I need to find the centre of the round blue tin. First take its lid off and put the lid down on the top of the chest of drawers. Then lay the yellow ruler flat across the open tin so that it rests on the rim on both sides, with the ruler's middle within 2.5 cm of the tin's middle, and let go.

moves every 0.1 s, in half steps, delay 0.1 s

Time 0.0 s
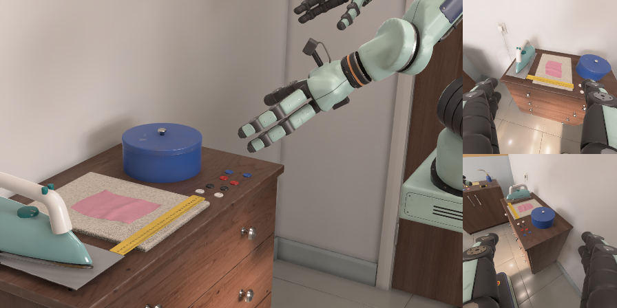C522 R564601751426552457452504588152t500408677i515590678m485590678e687524746 L519613583420554525524491597152t500592677i515409678m485409678e637519594

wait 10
L500500503t500496500i500504500m500504500
L496502508500502500500t500493500i500508500m500508500
L489506525499508498500t500490500i500510500m500510500
L479510544498514494500t500490500i500510500m500510500
L468514568496518493500t500491500i500510500m500510500
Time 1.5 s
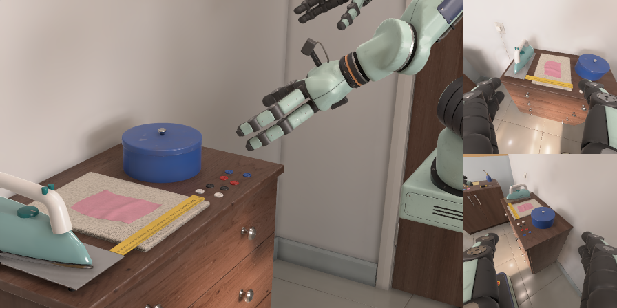C522 R564601751426552457452504588152t500408677i515590678m485590678e687524746 L518613586421555527527492596145t500585677i515418678m485418678e636519593

L461518584496524493500t500493500i500510500m500510500
L459520594496528493500t500494500i500510500m500510500
L457520598497528490500t500494500i500511500m500511500
L455520600497528490500t500493500i500511500m500511500
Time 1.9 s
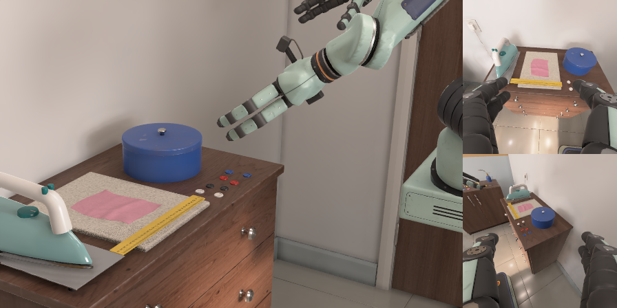C522 R564601751426552457452504588152t500408677i515590678m485590678e687524746 L510617603430560538542492590122t500574677i515430678m485430678e627519589

L455520600495528491500t500493500i500511500m500511500
L455522600495528491500t500492500i500511500m500511500
L455522600497528490500t500492500i500511500m500511500
L454522601498528491500t500491499i500512497m500512497
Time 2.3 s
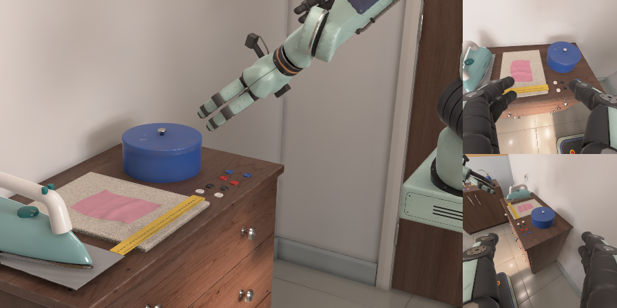C522 R564601751426552457452504588152t500408677i515590678m485590678e687524746 L501622625443567549559492580100t500566677i515444678m485444678e611521585

L454520598495526494500t500491499i500512492m500512492
L458520590491520495500t500491500i500511488m500511488
L460520583489516496500t500491500i500510485m500510485
L465520576487512497500t500490496i500509489m500509489
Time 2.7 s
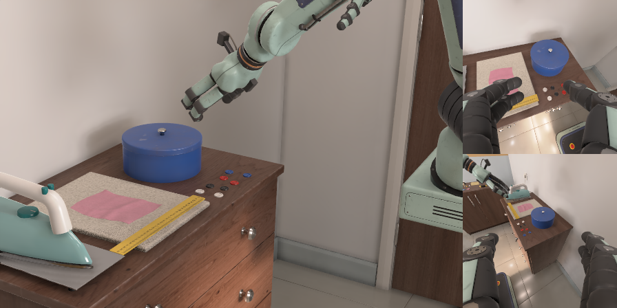C522 R564601751426552457452504588152t500408677i515590678m485590678e687524746 L492627646457572555573491568073t500555676i515460671m485460671e591527582

L467520567484508500500t500490490i500504494m500504494
L467520561483504501500t500489486i500503498m500503498e447518533
L469520562483502501500t500490486i500503500m500503500e448518538
L466522565483502501500t500490491e449520548
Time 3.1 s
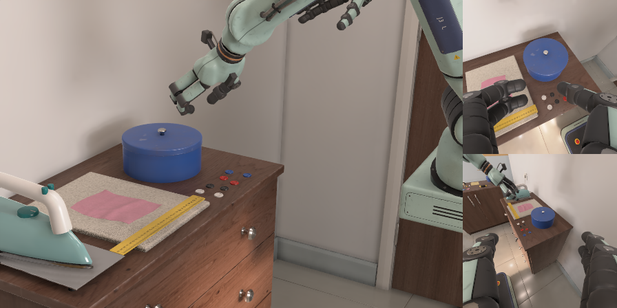C522 R564601751426552457452504588152t500408677i515590678m485590678e687524746 L485632661462578550577497563051t500541667i515467660m485467660e577532588

L464524566481504503500t500497502i500503499m500503499e448520556
L462526573480504504500t500505504i500501500m500501500e444526567
L457528583477504504500t500502499e441532583
L454532588476504502500t500497496
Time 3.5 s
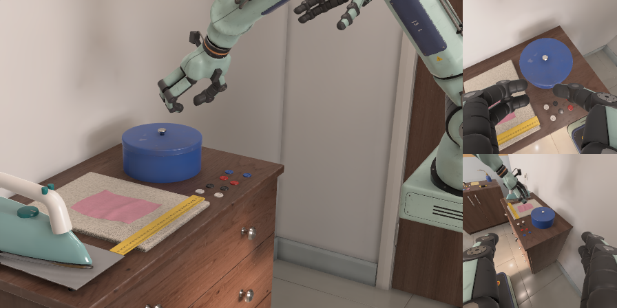C522 R564600751426552457452504588152t500408677i515590678m485590678e687524746 L477637675463584540579506561042t500535663i515471660m485471660e566537600

L450532591474506503500
L457528583476506502500t500500499
L467522567481504503500t500498499
L477516545487502503500t500498500
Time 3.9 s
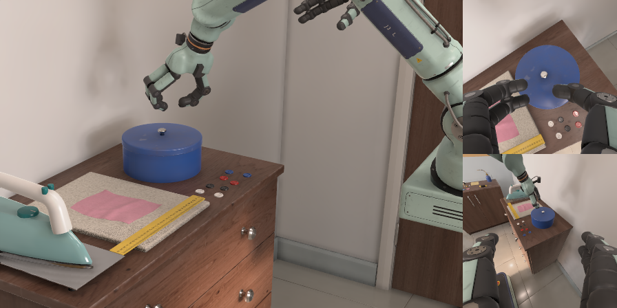C522 R564601751426552457452504588152t500408677i515590678m485590678e687524746 L468644694463589526582518555040t500533659i515470660m485470660e554546622

L488508523t500498500
L494502508
hold
L502500499500500500500
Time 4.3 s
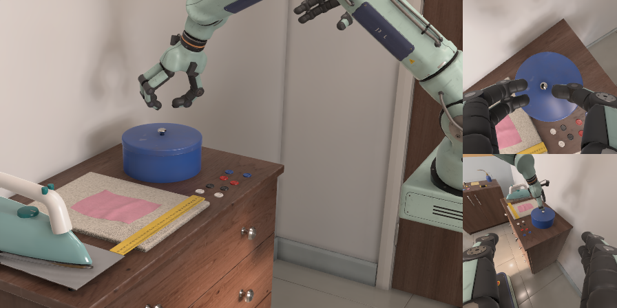C522 R564601751426552457452504588152t500408677i515590678m485590678e687524746 L464646700462590521582522553039t500532659i515470660m485470660e552551630

hold
hold
L497508500
L494516502499500498500
L488530505497500497500
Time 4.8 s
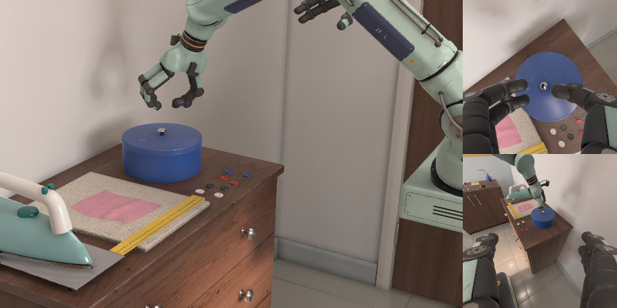C522 R564601751426552457452504588152t500408677i515590678m485590678e687524746 L464646700462590521582522553039t500532659i515470660m485470660e552551630

L485540507497500497500
L487548506
L488548505499500498500
L491544502
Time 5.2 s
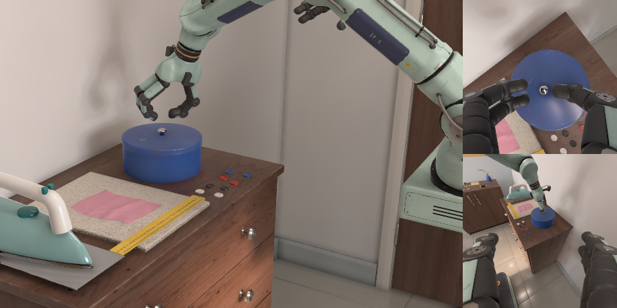C522 R564601751426552457452504588152t500408677i515590678m485590678e687524746 L462655701464591519582521553039t500532659i515470660m485470660e548556634

L496536501
L498526501
L501520502
L502514499
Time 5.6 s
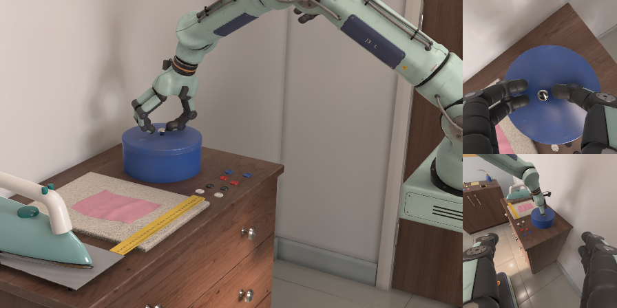C522 R564601751426552457452504588152t500408677i515590678m485590678e687524746 L460663702465592519582521553039t500532659i515470660m485470660e545561636

L500510497
hold
hold
Lt500498501i500503500m500503500
L499508498t500497501i500505500m500505500
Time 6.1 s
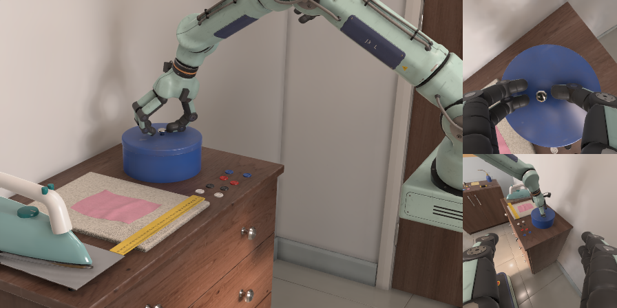C522 R564601751426552457452504588152t500408677i515590678m485590678e687524746 L461663702465592519582520553038t500530657i515470660m485470660e545561636

Li500505500m500505500
L497508497t500497501i500505500m500505500
Li500505500m500505500
Lt500497501i500505500m500505500
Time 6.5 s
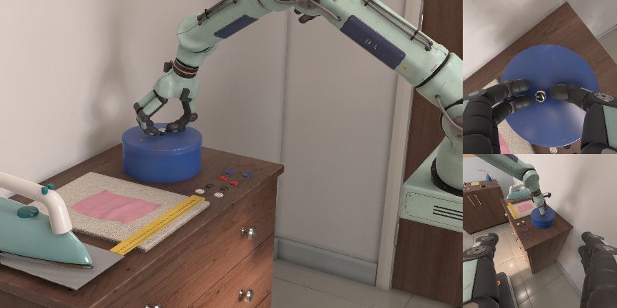C522 R564601751426552457452504588152t500408677i515590678m485590678e687524746 L461663702465592519583520553030t500528657i515476660m485476660e545561636

Lt500497501i500505500m500505500
Lt500497501i500505500m500505500
Lt500496501i500505500m500505500
Lt500496501i500505500m500505500
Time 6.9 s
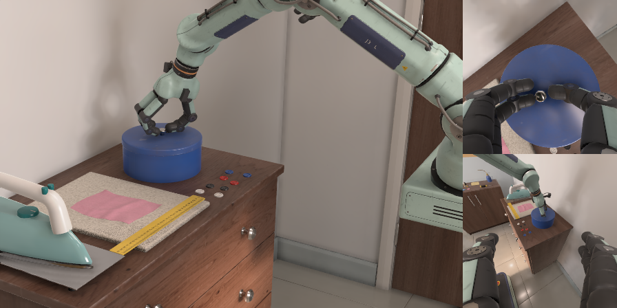C522 R564601751426552457452504588152t500408677i515590678m485590678e687524746 L461664702465592519583520553021t500525658i515482660m485481660e545561636

Lt500496501i500505500m500499500
Lt500496501i500505500
Lt500501501i500505500
Li500505500
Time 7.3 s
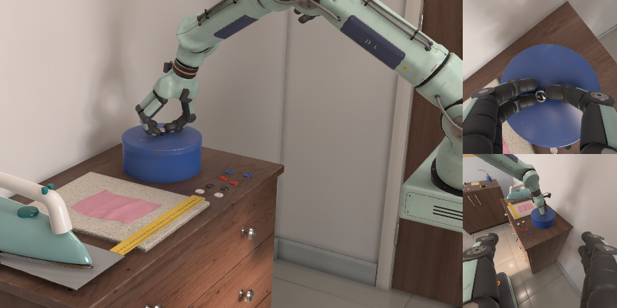C522 R564600751426552457452504588152t500408677i515590678m485590678e687524746 L461664702465592519582520553014t500521658i515487660m485482660e545561636

L496506495t500500501i500500499m500501500
Lt500496499i500501498m500503498
Lt500492497i500503497m500506497
Lt500491496i500505497m500507496
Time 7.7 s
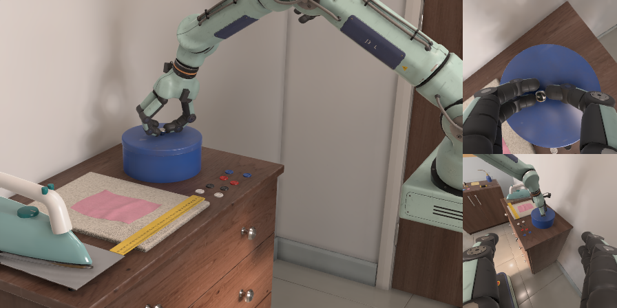C522 R564601751426552457452504588152t500408677i515590678m485590678e687524746 L461664702465592519582521553011t500520657i515491659m485483660e545561636

Lm500507497
Li500503499m500508497
Lt500493498i500502500
Li500502500
Lt500492497
Li500505501m500509497
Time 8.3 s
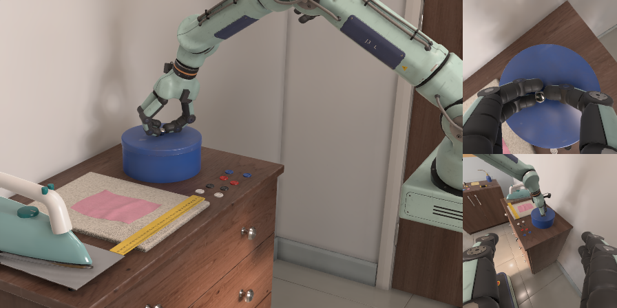C522 R564600751426552457452504588152t500408677i515590678m485590678e687524746 L461664702465592519583521552006t500518657i515496656m485483659e545561636

Lt500493497
Li500505501
Li500505501
Li500505500
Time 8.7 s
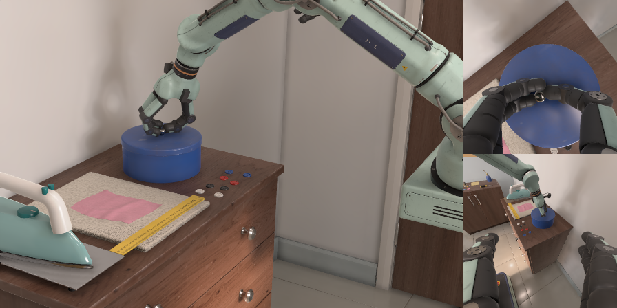C522 R564601751426552457452504588152t500408677i515590678m485590678e687524746 L461664702465592519583521552003t500517657i515501658m485483660e545561636

Li500505500
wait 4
L497500497
L497496497
L497488497
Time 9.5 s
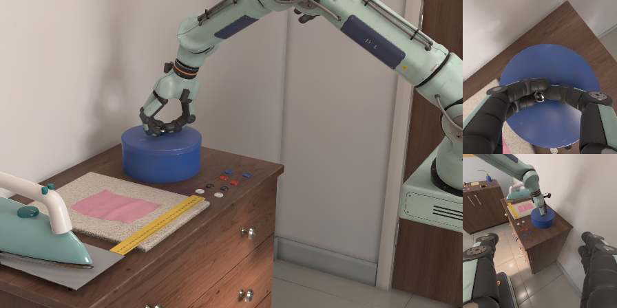C522 R564601751426552457452504588152t500408677i515590678m485590678e687524746 L461664702465592519582521552001t500518657i515505659m485483660e545561636

L497478497
L499468498
L500462500
L501460502
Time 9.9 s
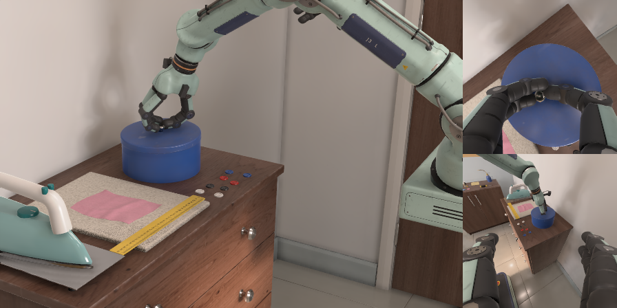C522 R564601751426552457452504588152t500408677i515590678m485590678e687524746 L460660702465592519582521553001t500517658i515505659m485483660e546560635

L500460500
L502468499
L500478500
hold
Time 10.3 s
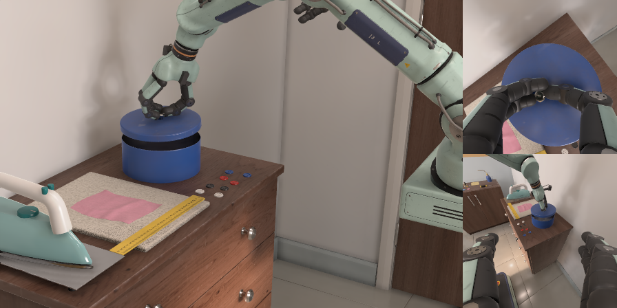C522 R564601751426552457452504588152t500408677i515590678m485590678e687524746 L460652702465592519582521553001t500517658i515505659m485483660e548557634

L500496500i500501502
hold
Li500501502
Li500500503
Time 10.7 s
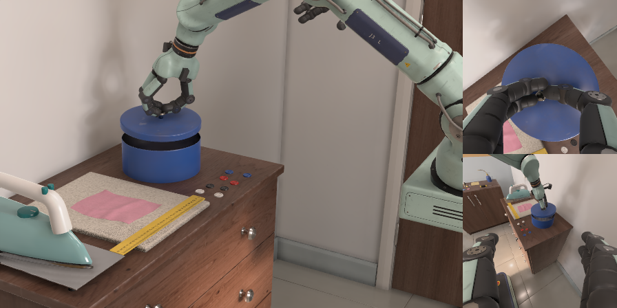C522 R564601751426552457452504588152t500408677i515590678m485590678e687524746 L460651702465592519582521553000t500516657i515504661m485485660e548556634

L510500499i500499503
L524500498499502498500i500499503e505488488
L547498497499506498500
L564500496497510500500
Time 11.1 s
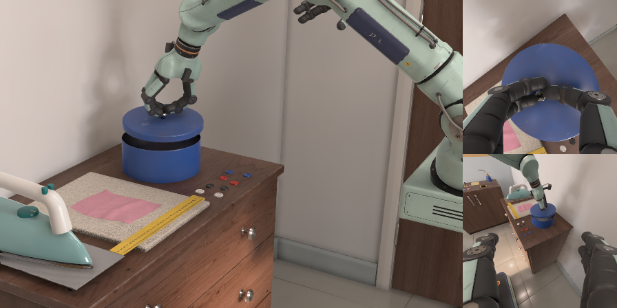C522 R564601751426552457452504588152t500408677i515590678m485590678e687524746 L463651702465592519583521552000t500516657i515503664m485485660e549555633

L581500495496512498500
L594500494494512499500
L599500493494514499500
L600500495496514498500
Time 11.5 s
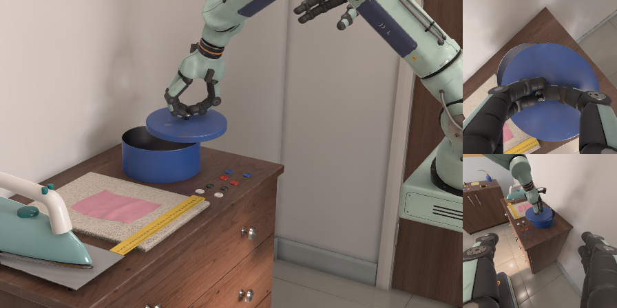C522 R564601751426552457452504588152t500408677i515590678m485590678e687523746 L479651700466592519587522545000t500516657i515503665m485485660e556546629

L597500495496514498500
L596502493496514498500
L591508494496512498500
L581514495495510497500
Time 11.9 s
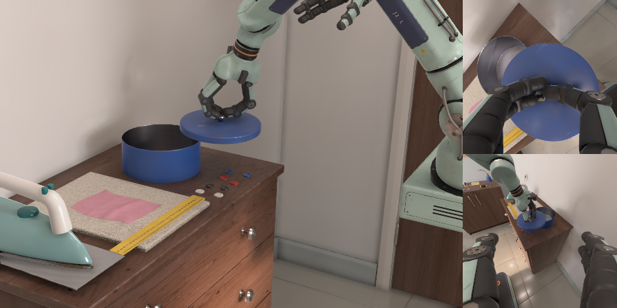C522 R564601751426552457452504588152t500408677i515590678m485590678e687523746 L500652699469593520591523535000t500516657i515503665m485485660e566537626

L560530497496508498500
L540546498497506500500e499506514
L519562497499504498500e483518527
L503572500499502498500e478524539
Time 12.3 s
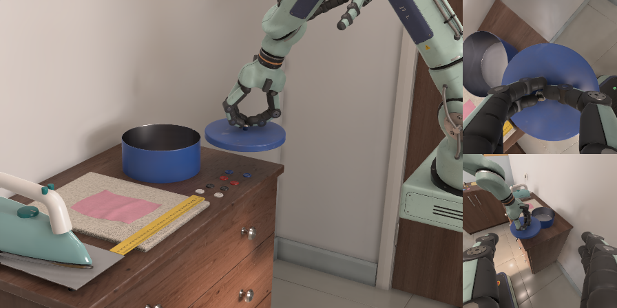C522 R564601751426552457452504588152t500408677i515590678m485590678e687524746 L514658698470593520593524528000t500516657i515503665m485485660e570535627

L496572501e477526545
L497564500e482526544
L497550500e488520536
L499538498e492516530
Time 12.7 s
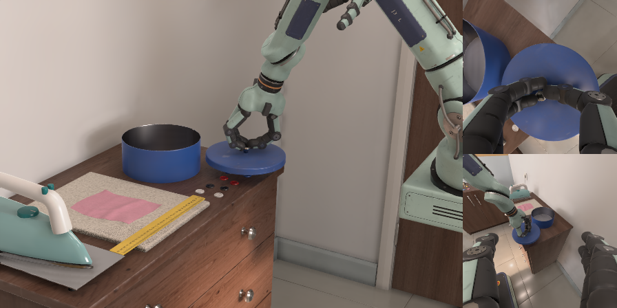C522 R564601751426552457452504588152t500408677i515590678m485590678e687524746 L514673698471594519593523528000t500516657i515503665m485485660e565540636

L497528500e495512522
L497520500e498510517
L500512500e499506511
L500506500e499502506
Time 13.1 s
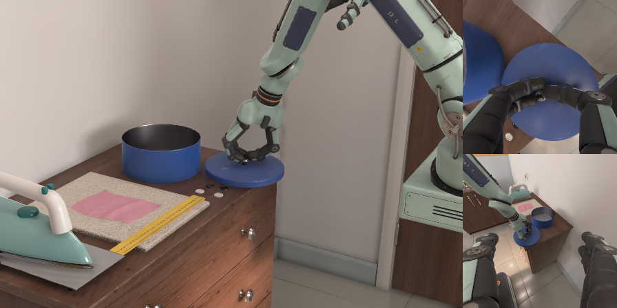C522 R564601751426552457452504588152t500408677i515590678m485590678e687524746 L513680698471594519593523528000t500516657i515503665m485485660e564543641

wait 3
Lt500497498i500499501m500503498
Lt500500501i500501500m500501500
Lt500501500i500499500m500499500
hold
Lt500502500i500498500m500499500
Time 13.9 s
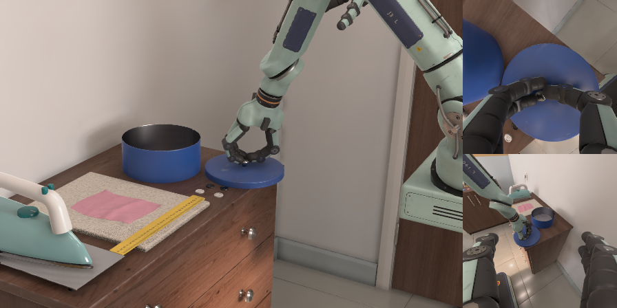C522 R564601751426552457452504588152t500408677i515590678m485590678e687524746 L513680698471594519593523528001t500517657i515503665m485484660e564543642

Lt500502500i500497500m500498500
Lt500506500i500494500m500494500
Lt500508500i500485498m500490500
Lt500510501i500478499m500489500
L500500500t500511502i500477498m500489500
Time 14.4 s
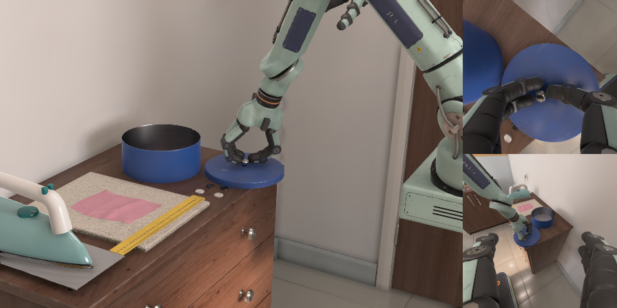C522 R564601751426552457452504588152t500408677i515590678m485590678e687524746 L513681698471594519593523528016t500524657i515493664m485477660e564543642

Lt500508501i500485497m500492500
Li500489497m500496500
Lt500501500m500499500
Lm500502500
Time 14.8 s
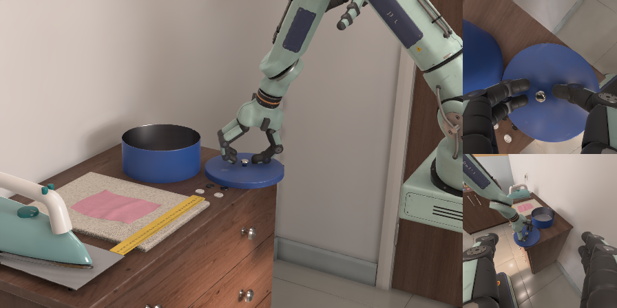C522 R564601751426552457452504588152t500408677i515590678m485590678e687524746 L513681698471594520593523527040t500533658i515473661m485468660e564543642

hold
Lt500499500i500499500
hold
Lt500503500i500496500m500497500
L500498500i500496500m500496500
L500490500
L500480500
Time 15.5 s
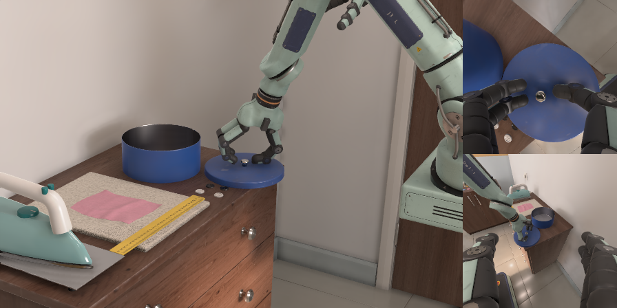C522 R564601751426552457452504588152t500408677i515590678m485590678e687524746 L513680698471594519593523527044t500534658i515468660m485468660e564543642

L498470494500502500500
L493464485498504501500
L484462469494508502500
L476466450490514503500
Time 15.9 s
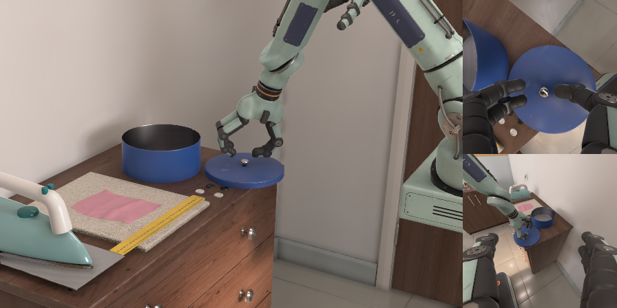C522 R564601751426552457452504588152t500408677i515590678m485590678e687524746 L513675697470594520593524526047t500535659i515467661m485466660e565541636

L468470430487520503500
L462474417485524504500
L458476412484526506500
L458476412484526506500
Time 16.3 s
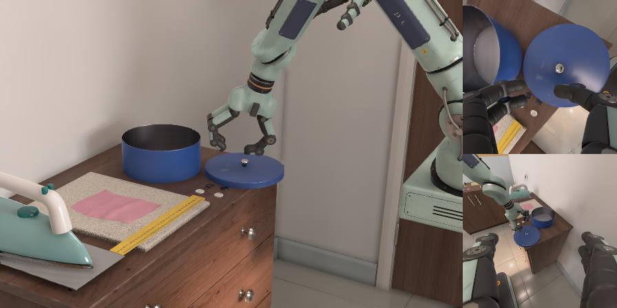C522 R564601751426552457452504588152t500408677i515590678m485590678e687524746 L506668683470594515595529511047t500535659i515467661m485466660e564538623

L458478412484524506500
L457480411484524506500
L457484411484524506500
L457490411484522506500
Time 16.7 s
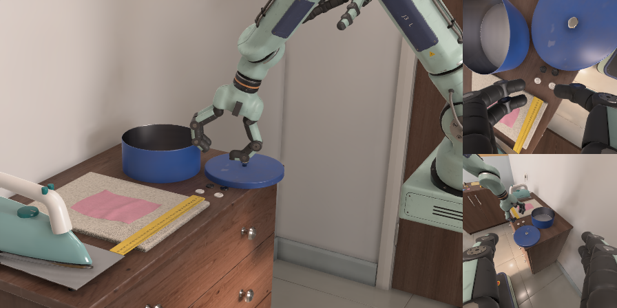C522 R564601751426552457452504588152t500408677i515590678m485590678e687524746 L497663664468594510594533489047t500535659i515467661m485466660e565537611

L457498411485520504500
L459504410488520505500
L459508410488518505500
L457508408488516505500
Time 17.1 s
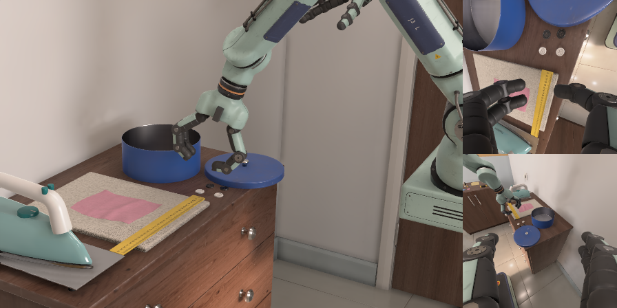C522 R564601751426552457452504588152t500408677i515590678m485590678e687524746 L487662645466594506589534471047t500535659i515467661m485466660e565537602

L457508411488516505500e491514461
L458508412488516505500
L464510423490516503500
L471506441493512504500
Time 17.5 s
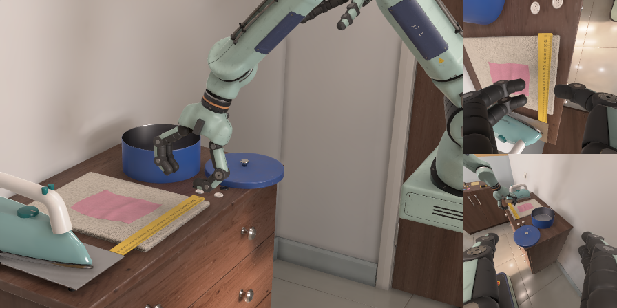C522 R564601751426552457452504588152t500408677i515590678m485590678e687524746 L478664625464593502584534457047t500535659i515467661m485466660e563540594

L482504463494508502500
L492500481
L498500491
hold
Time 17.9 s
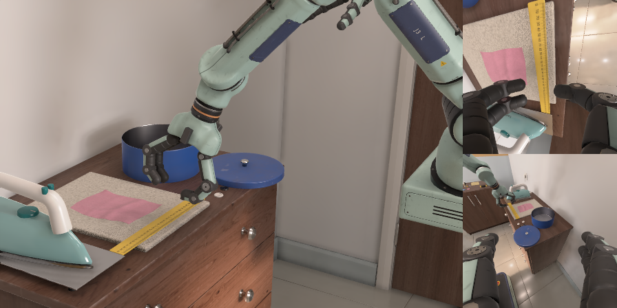C522 R564601751426552457452504588152t500408677i515590678m485590678e687524746 L474665616463593501580533450047t500535659i515467661m485466660e562542591

hold
hold
L496504501500500497500
L493510501501500492500
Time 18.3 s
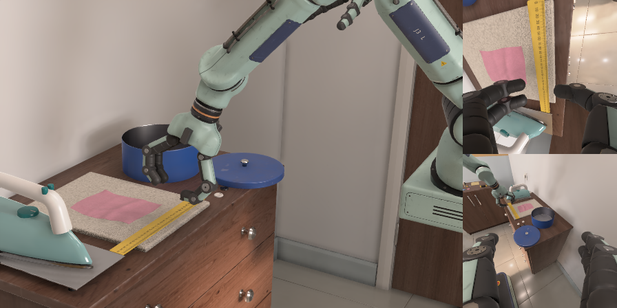C522 R564601751426552457452504588152t500408677i515590678m485590678e687524746 L474665616463593501580533451047t500535659i515467661m485466660e562542591

L487520500500500484500
L481528503499500477500
L477536504498500470500
L477540504499500467500
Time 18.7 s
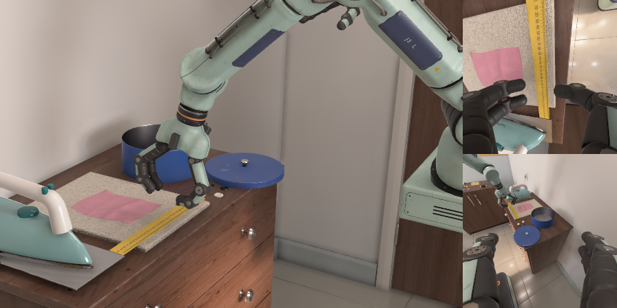C522 R564601751426552457452504588152t500408677i515590678m485590678e687524746 L471670616476597500584521451047t500535659i515467661m485466660e556548590

L478542505501500470500
L480542504500500474500
L486538502500500482500
L491534502499500490500
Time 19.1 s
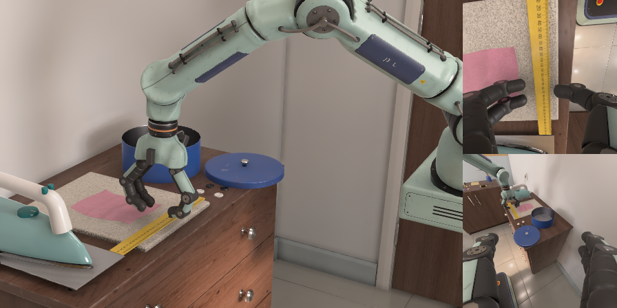C522 R564601751426552457452504588152t500408677i515590678m485590678e687524746 L467679617497600500587503450047t500535659i515467661m485466660e543563593

L497526500499500496500
L500520500
L500512500
L500508500
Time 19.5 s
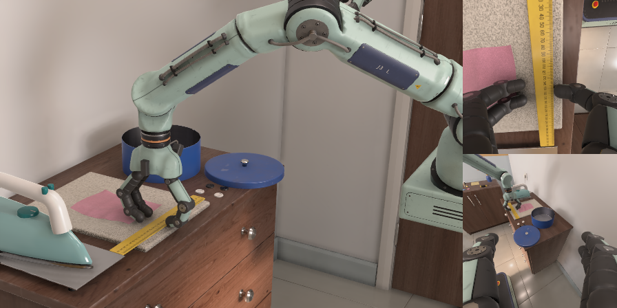C522 R564601751426552457452504588152t500408677i515590678m485590678e687524746 L466684617500600500587500450046t500535659i515467660m485466660e539569594

Li500499500
hold
Li500498501m500500501
hold
Li500499501
Lt500497501i500503501m500503501
Li500504501m500504501
Lt500497500i500504500m500505500
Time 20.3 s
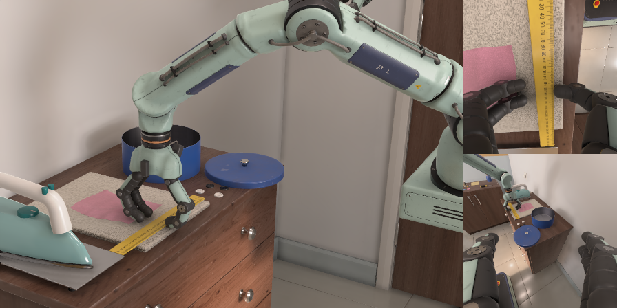C522 R564601751426552457452504588152t500408677i515590678m485590678e687524746 L466684617500600500587500450044t500534659i515468660m485467660e539569594

Lt500495500i500505500m500505500
Lt500495500i500505500m500505500
Lm500504500
Lt500497500i500504500m500504500
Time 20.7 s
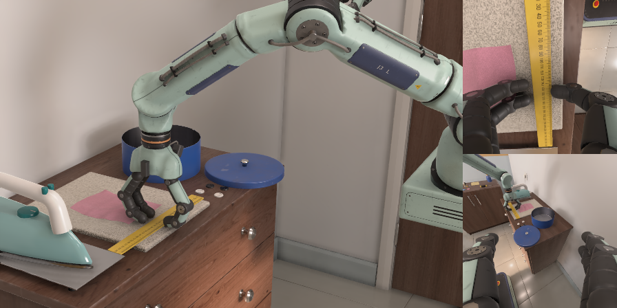C522 R564601751426552457452504588152t500408677i515590678m485590678e687524746 L466684617500600500587500450033t500529658i515474659m485473659e539569594

Lt500497500i500504500m500504500
Li500504501m500504501
Lt500497501i500504501m500504501
Lt500501501i500499501m500504501
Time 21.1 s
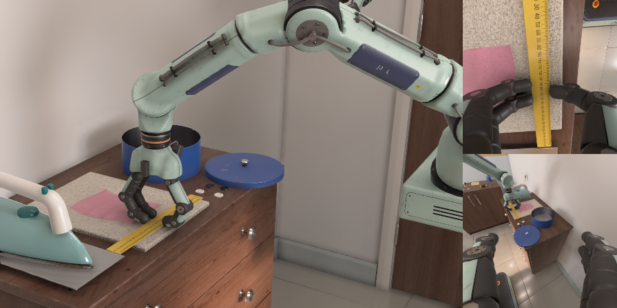C522 R564601751426552457452504588152t500408677i515590678m485590678e687524746 L466684617500600500587500450027t500527658i515478660m485477660e539569594

Lt500499499i500500499m500500499
Lt500497498i500501499m500501499
hold
Lt500496499i500503500m500502500
L503502500
L503496500
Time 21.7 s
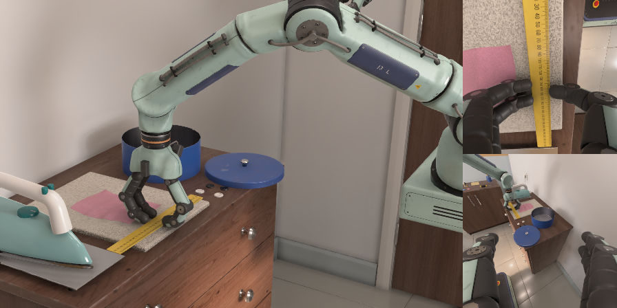C522 R564601751426552457452504588152t500408677i515590678m485590678e687524746 L466685617500600500587500450027t500527658i515478659m485478660e539569594

L500492500
L500482500
L500472500
L500460500
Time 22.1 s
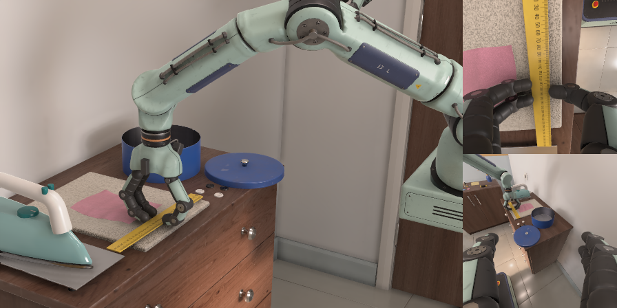C522 R564601751426552457452504588152t500408677i515590678m485590678e687524746 L466683617500600500587500450026t500526658i515478660m485478660e539568594

L500452500
L500450500
L500450500
L501460502
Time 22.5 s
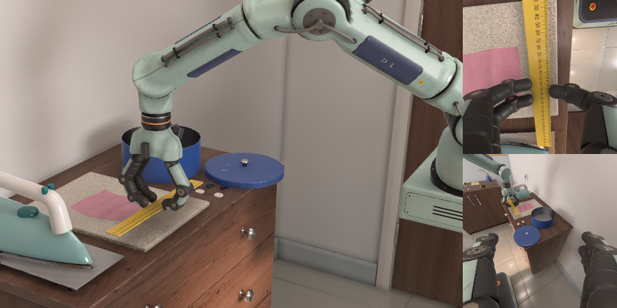C522 R564601751426552457452504588152t500408677i515590678m485590678e687524746 L466673617500600500587500450026t500526658i515478660m485478660e542563594

L500474500
L500488500
hold
hold
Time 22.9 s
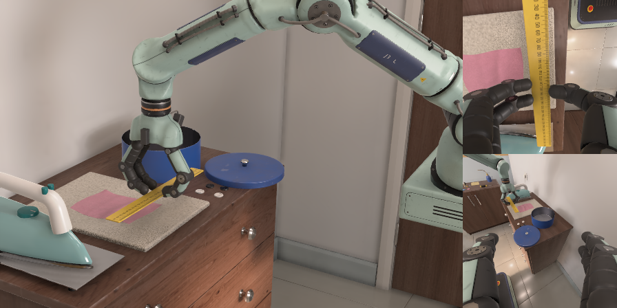C522 R564601751426552457452504588152t500408677i515590678m485590678e687524746 L466667617500600500587500450026t500526658i515478660m485478660e544561594

L499492508
L498484520
L497472537
L497462552
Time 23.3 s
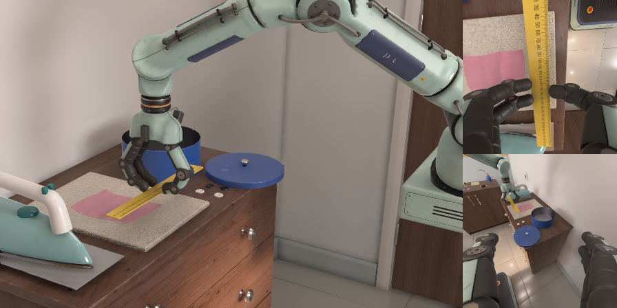C522 R564601751426552457452504588152t500408677i515590678m485590678e687524746 L466666619500600500587500450026t500526658i515478660m485478660e544560595

L496460573501500502500
L495464588e495498535
L494476596501500502500
L493486602501500502500
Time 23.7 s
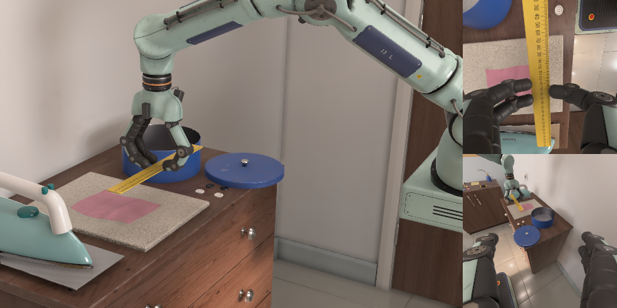C522 R564600751426552457452504588152t500408677i515590678m485590678e687524746 L465658634499600500587501450026t500526658i515478660m485478660e544559602

L493494607
L494496609503500503500
L494496609t500497499i500503498m500503498
L493496607
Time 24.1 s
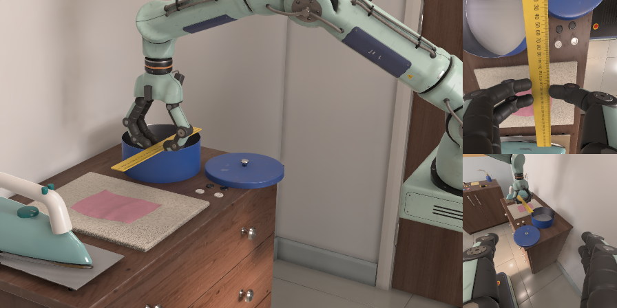C522 R564601751426552457452504588152t500408677i515590678m485590678e687523746 L464656656498600501587502451026t500526658i515478660m485478660e541562614

L493498607501500502500
L493500604503500503500
L495508598
L495516590
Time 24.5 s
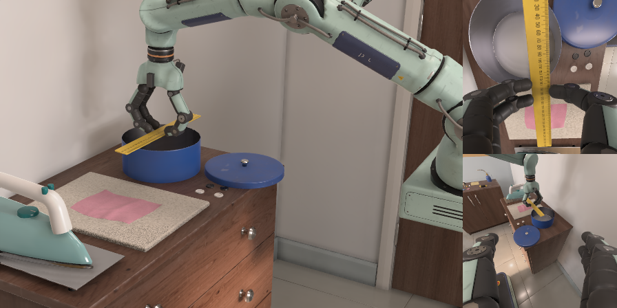C522 R564601751426552457452504588152t500408677i515590678m485590678e687523746 L463655679497600502587504451026t500527659i515478660m485478660e538569630

L494526578
L494532562
L496532542
L499528527
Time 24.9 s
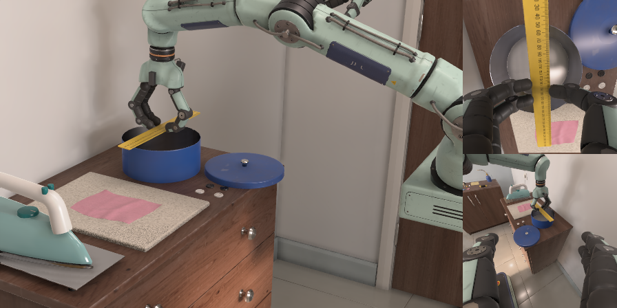C522 R564601751426552457452504588152t500408677i515590678m485590678e687523746 L462660696497600503587504451026t500527659i515478660m485478660e537580644

L499524514501500502500
L498518504
L500512500501500502500
L499508498
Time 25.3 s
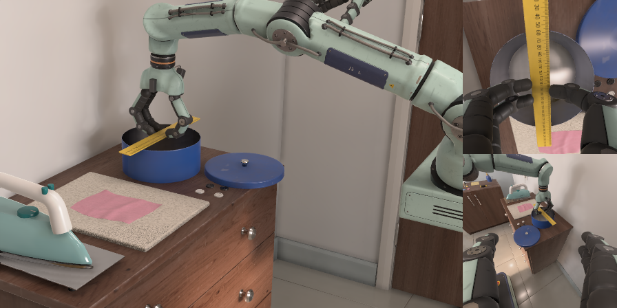C522 R564601751426552457452504588152t500408677i515590678m485590678e687523746 L462665700496600503587505451026t500527659i515478660m485478660e537585647

hold
hold
hold
Lt500498499i500502499m500502499
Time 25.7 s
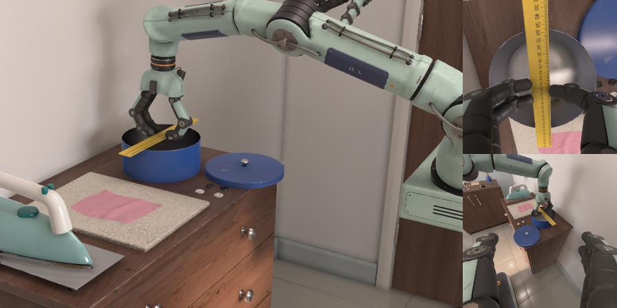C522 R564601751426552457452504588152t500408677i515590678m485590678e687523746 L462666700496600503587505451026t500526658i515478660m485478660e537584647

Lt500499500i500501500m500501500
Lt500501500i500499500m500499500
hold
L500502500t500502500i500499500m500499500
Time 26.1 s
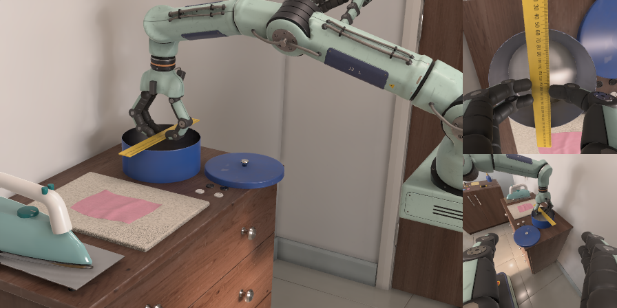C522 R564601751426552457452504588152t500408677i515590678m485590678e687523746 L462666700496600503587505451027t500527658i515477660m485477660e537584647

Lt500502500i500498500m500498500
Lt500504500i500496500m500496500
Lt500506500i500492500m500492500
Lt500508502i500490501m500490501
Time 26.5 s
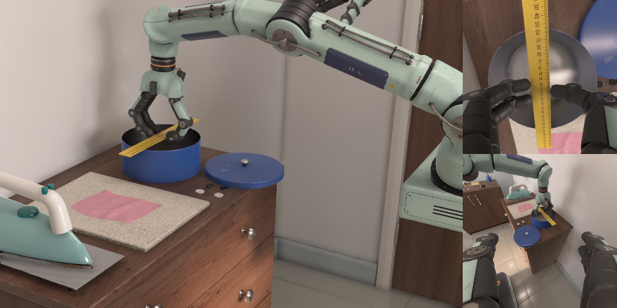C522 R564601751426552457452504588152t500408677i515590678m485590678e687523746 L462667700496600503587505451033t500530658i515474660m485474660e536584647

Lt500508505i500489505m500490505
Lt500504503
Li500496503m500496503
hold
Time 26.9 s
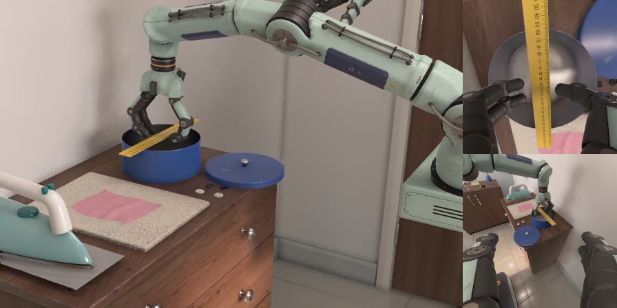C522 R564601751426552457452504588152t500408677i515590678m485590678e687523746 L462667700496600503587505451053t500538662i515463665m485463664e537584647

L500494500
L500488500
L502476499
L503466497
L512456493501500504500
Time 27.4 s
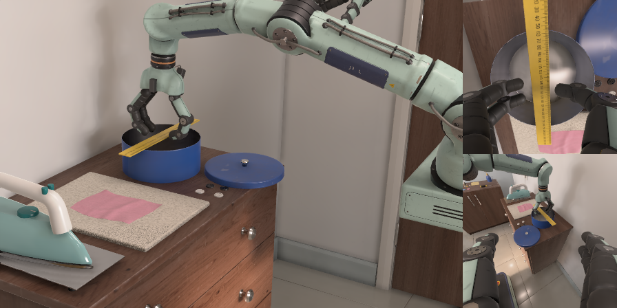C522 R564601751426552457452504588152t500408677i515590678m485590678e687523746 L462664700496600503587505451053t500538662i515463665m485463664e537583647

L524452488504500507500e517428452
L533452483506500511500
L537458479506500513500
L540460480506500513500
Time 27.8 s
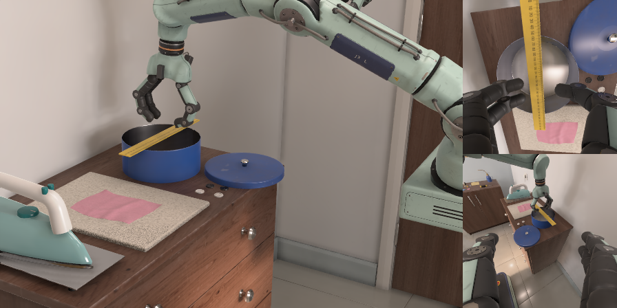C522 R564601751426552457452504588152t500408677i515590678m485590678e687524746 L466655697491599506586511451053t500538662i515463665m485463664e540570638

L546458477507500512500
L551456473509500514500
L555452470508500516500
L561448467510500518500
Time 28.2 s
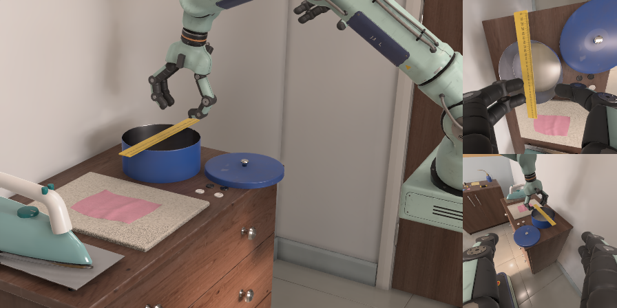C522 R564601751426552457452504588152t500408677i515590678m485590678e687524746 L475646693480597511585523452053t500538662i515463665m485463664e550552625

L561450470510500518500
L555454472508500516500
L542466478506502513500
L527478485504502507500
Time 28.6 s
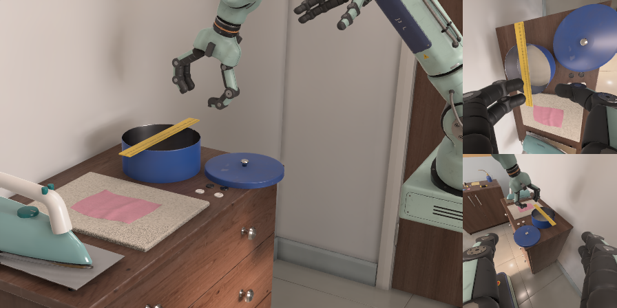C522 R564600751426552457452504588152t500408677i515590678m485590678e687524746 L487635686466592518580538454053t500538662i515463665m485463664e565537612

L512490493501500502500
L503496497
L502500499500500500500
L500500500
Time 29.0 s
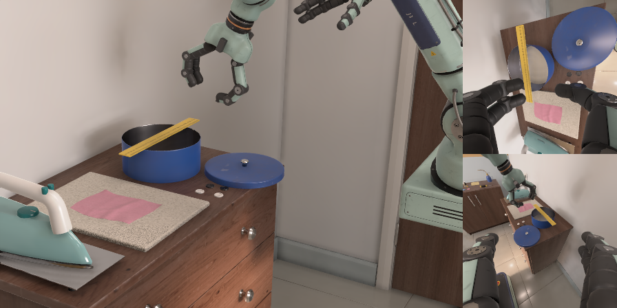C522 R564601751426552457452504588152t500408677i515590678m485590678e687524746 L491632684463591520579542455053t500538662i515463665m485463664e570533609

hold
hold
hold
hold
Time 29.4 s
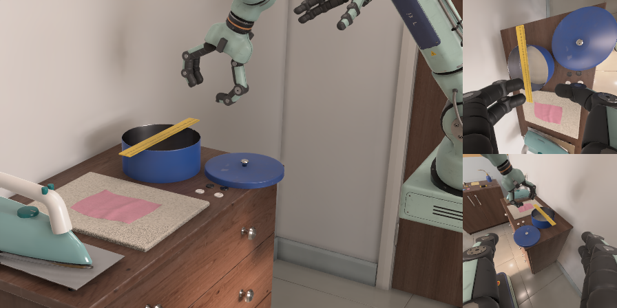C522 R564601751426552457452504588152t500408677i515590678m485590678e687524746 L491632684463591520578542455053t500538662i515463665m485463664e570533609

hold
hold
hold
hold
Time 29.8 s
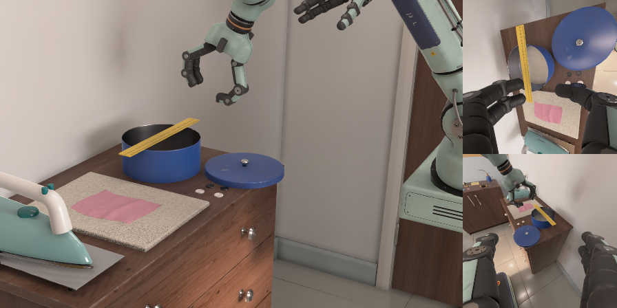C522 R564601751426552457452504588152t500408677i515590678m485590678e687524746 L491632684463591520578542455053t500538662i515463665m485463664e570533609

hold
hold
hold
hold
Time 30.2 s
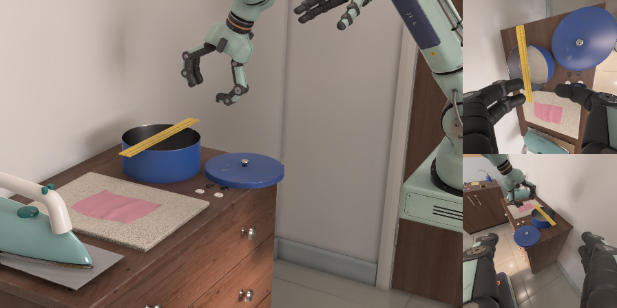C522 R564601751426552457452504588152t500408677i515590678m485590678e687524746 L491632684463591520578542455053t500538662i515463665m485463664e570533609

done
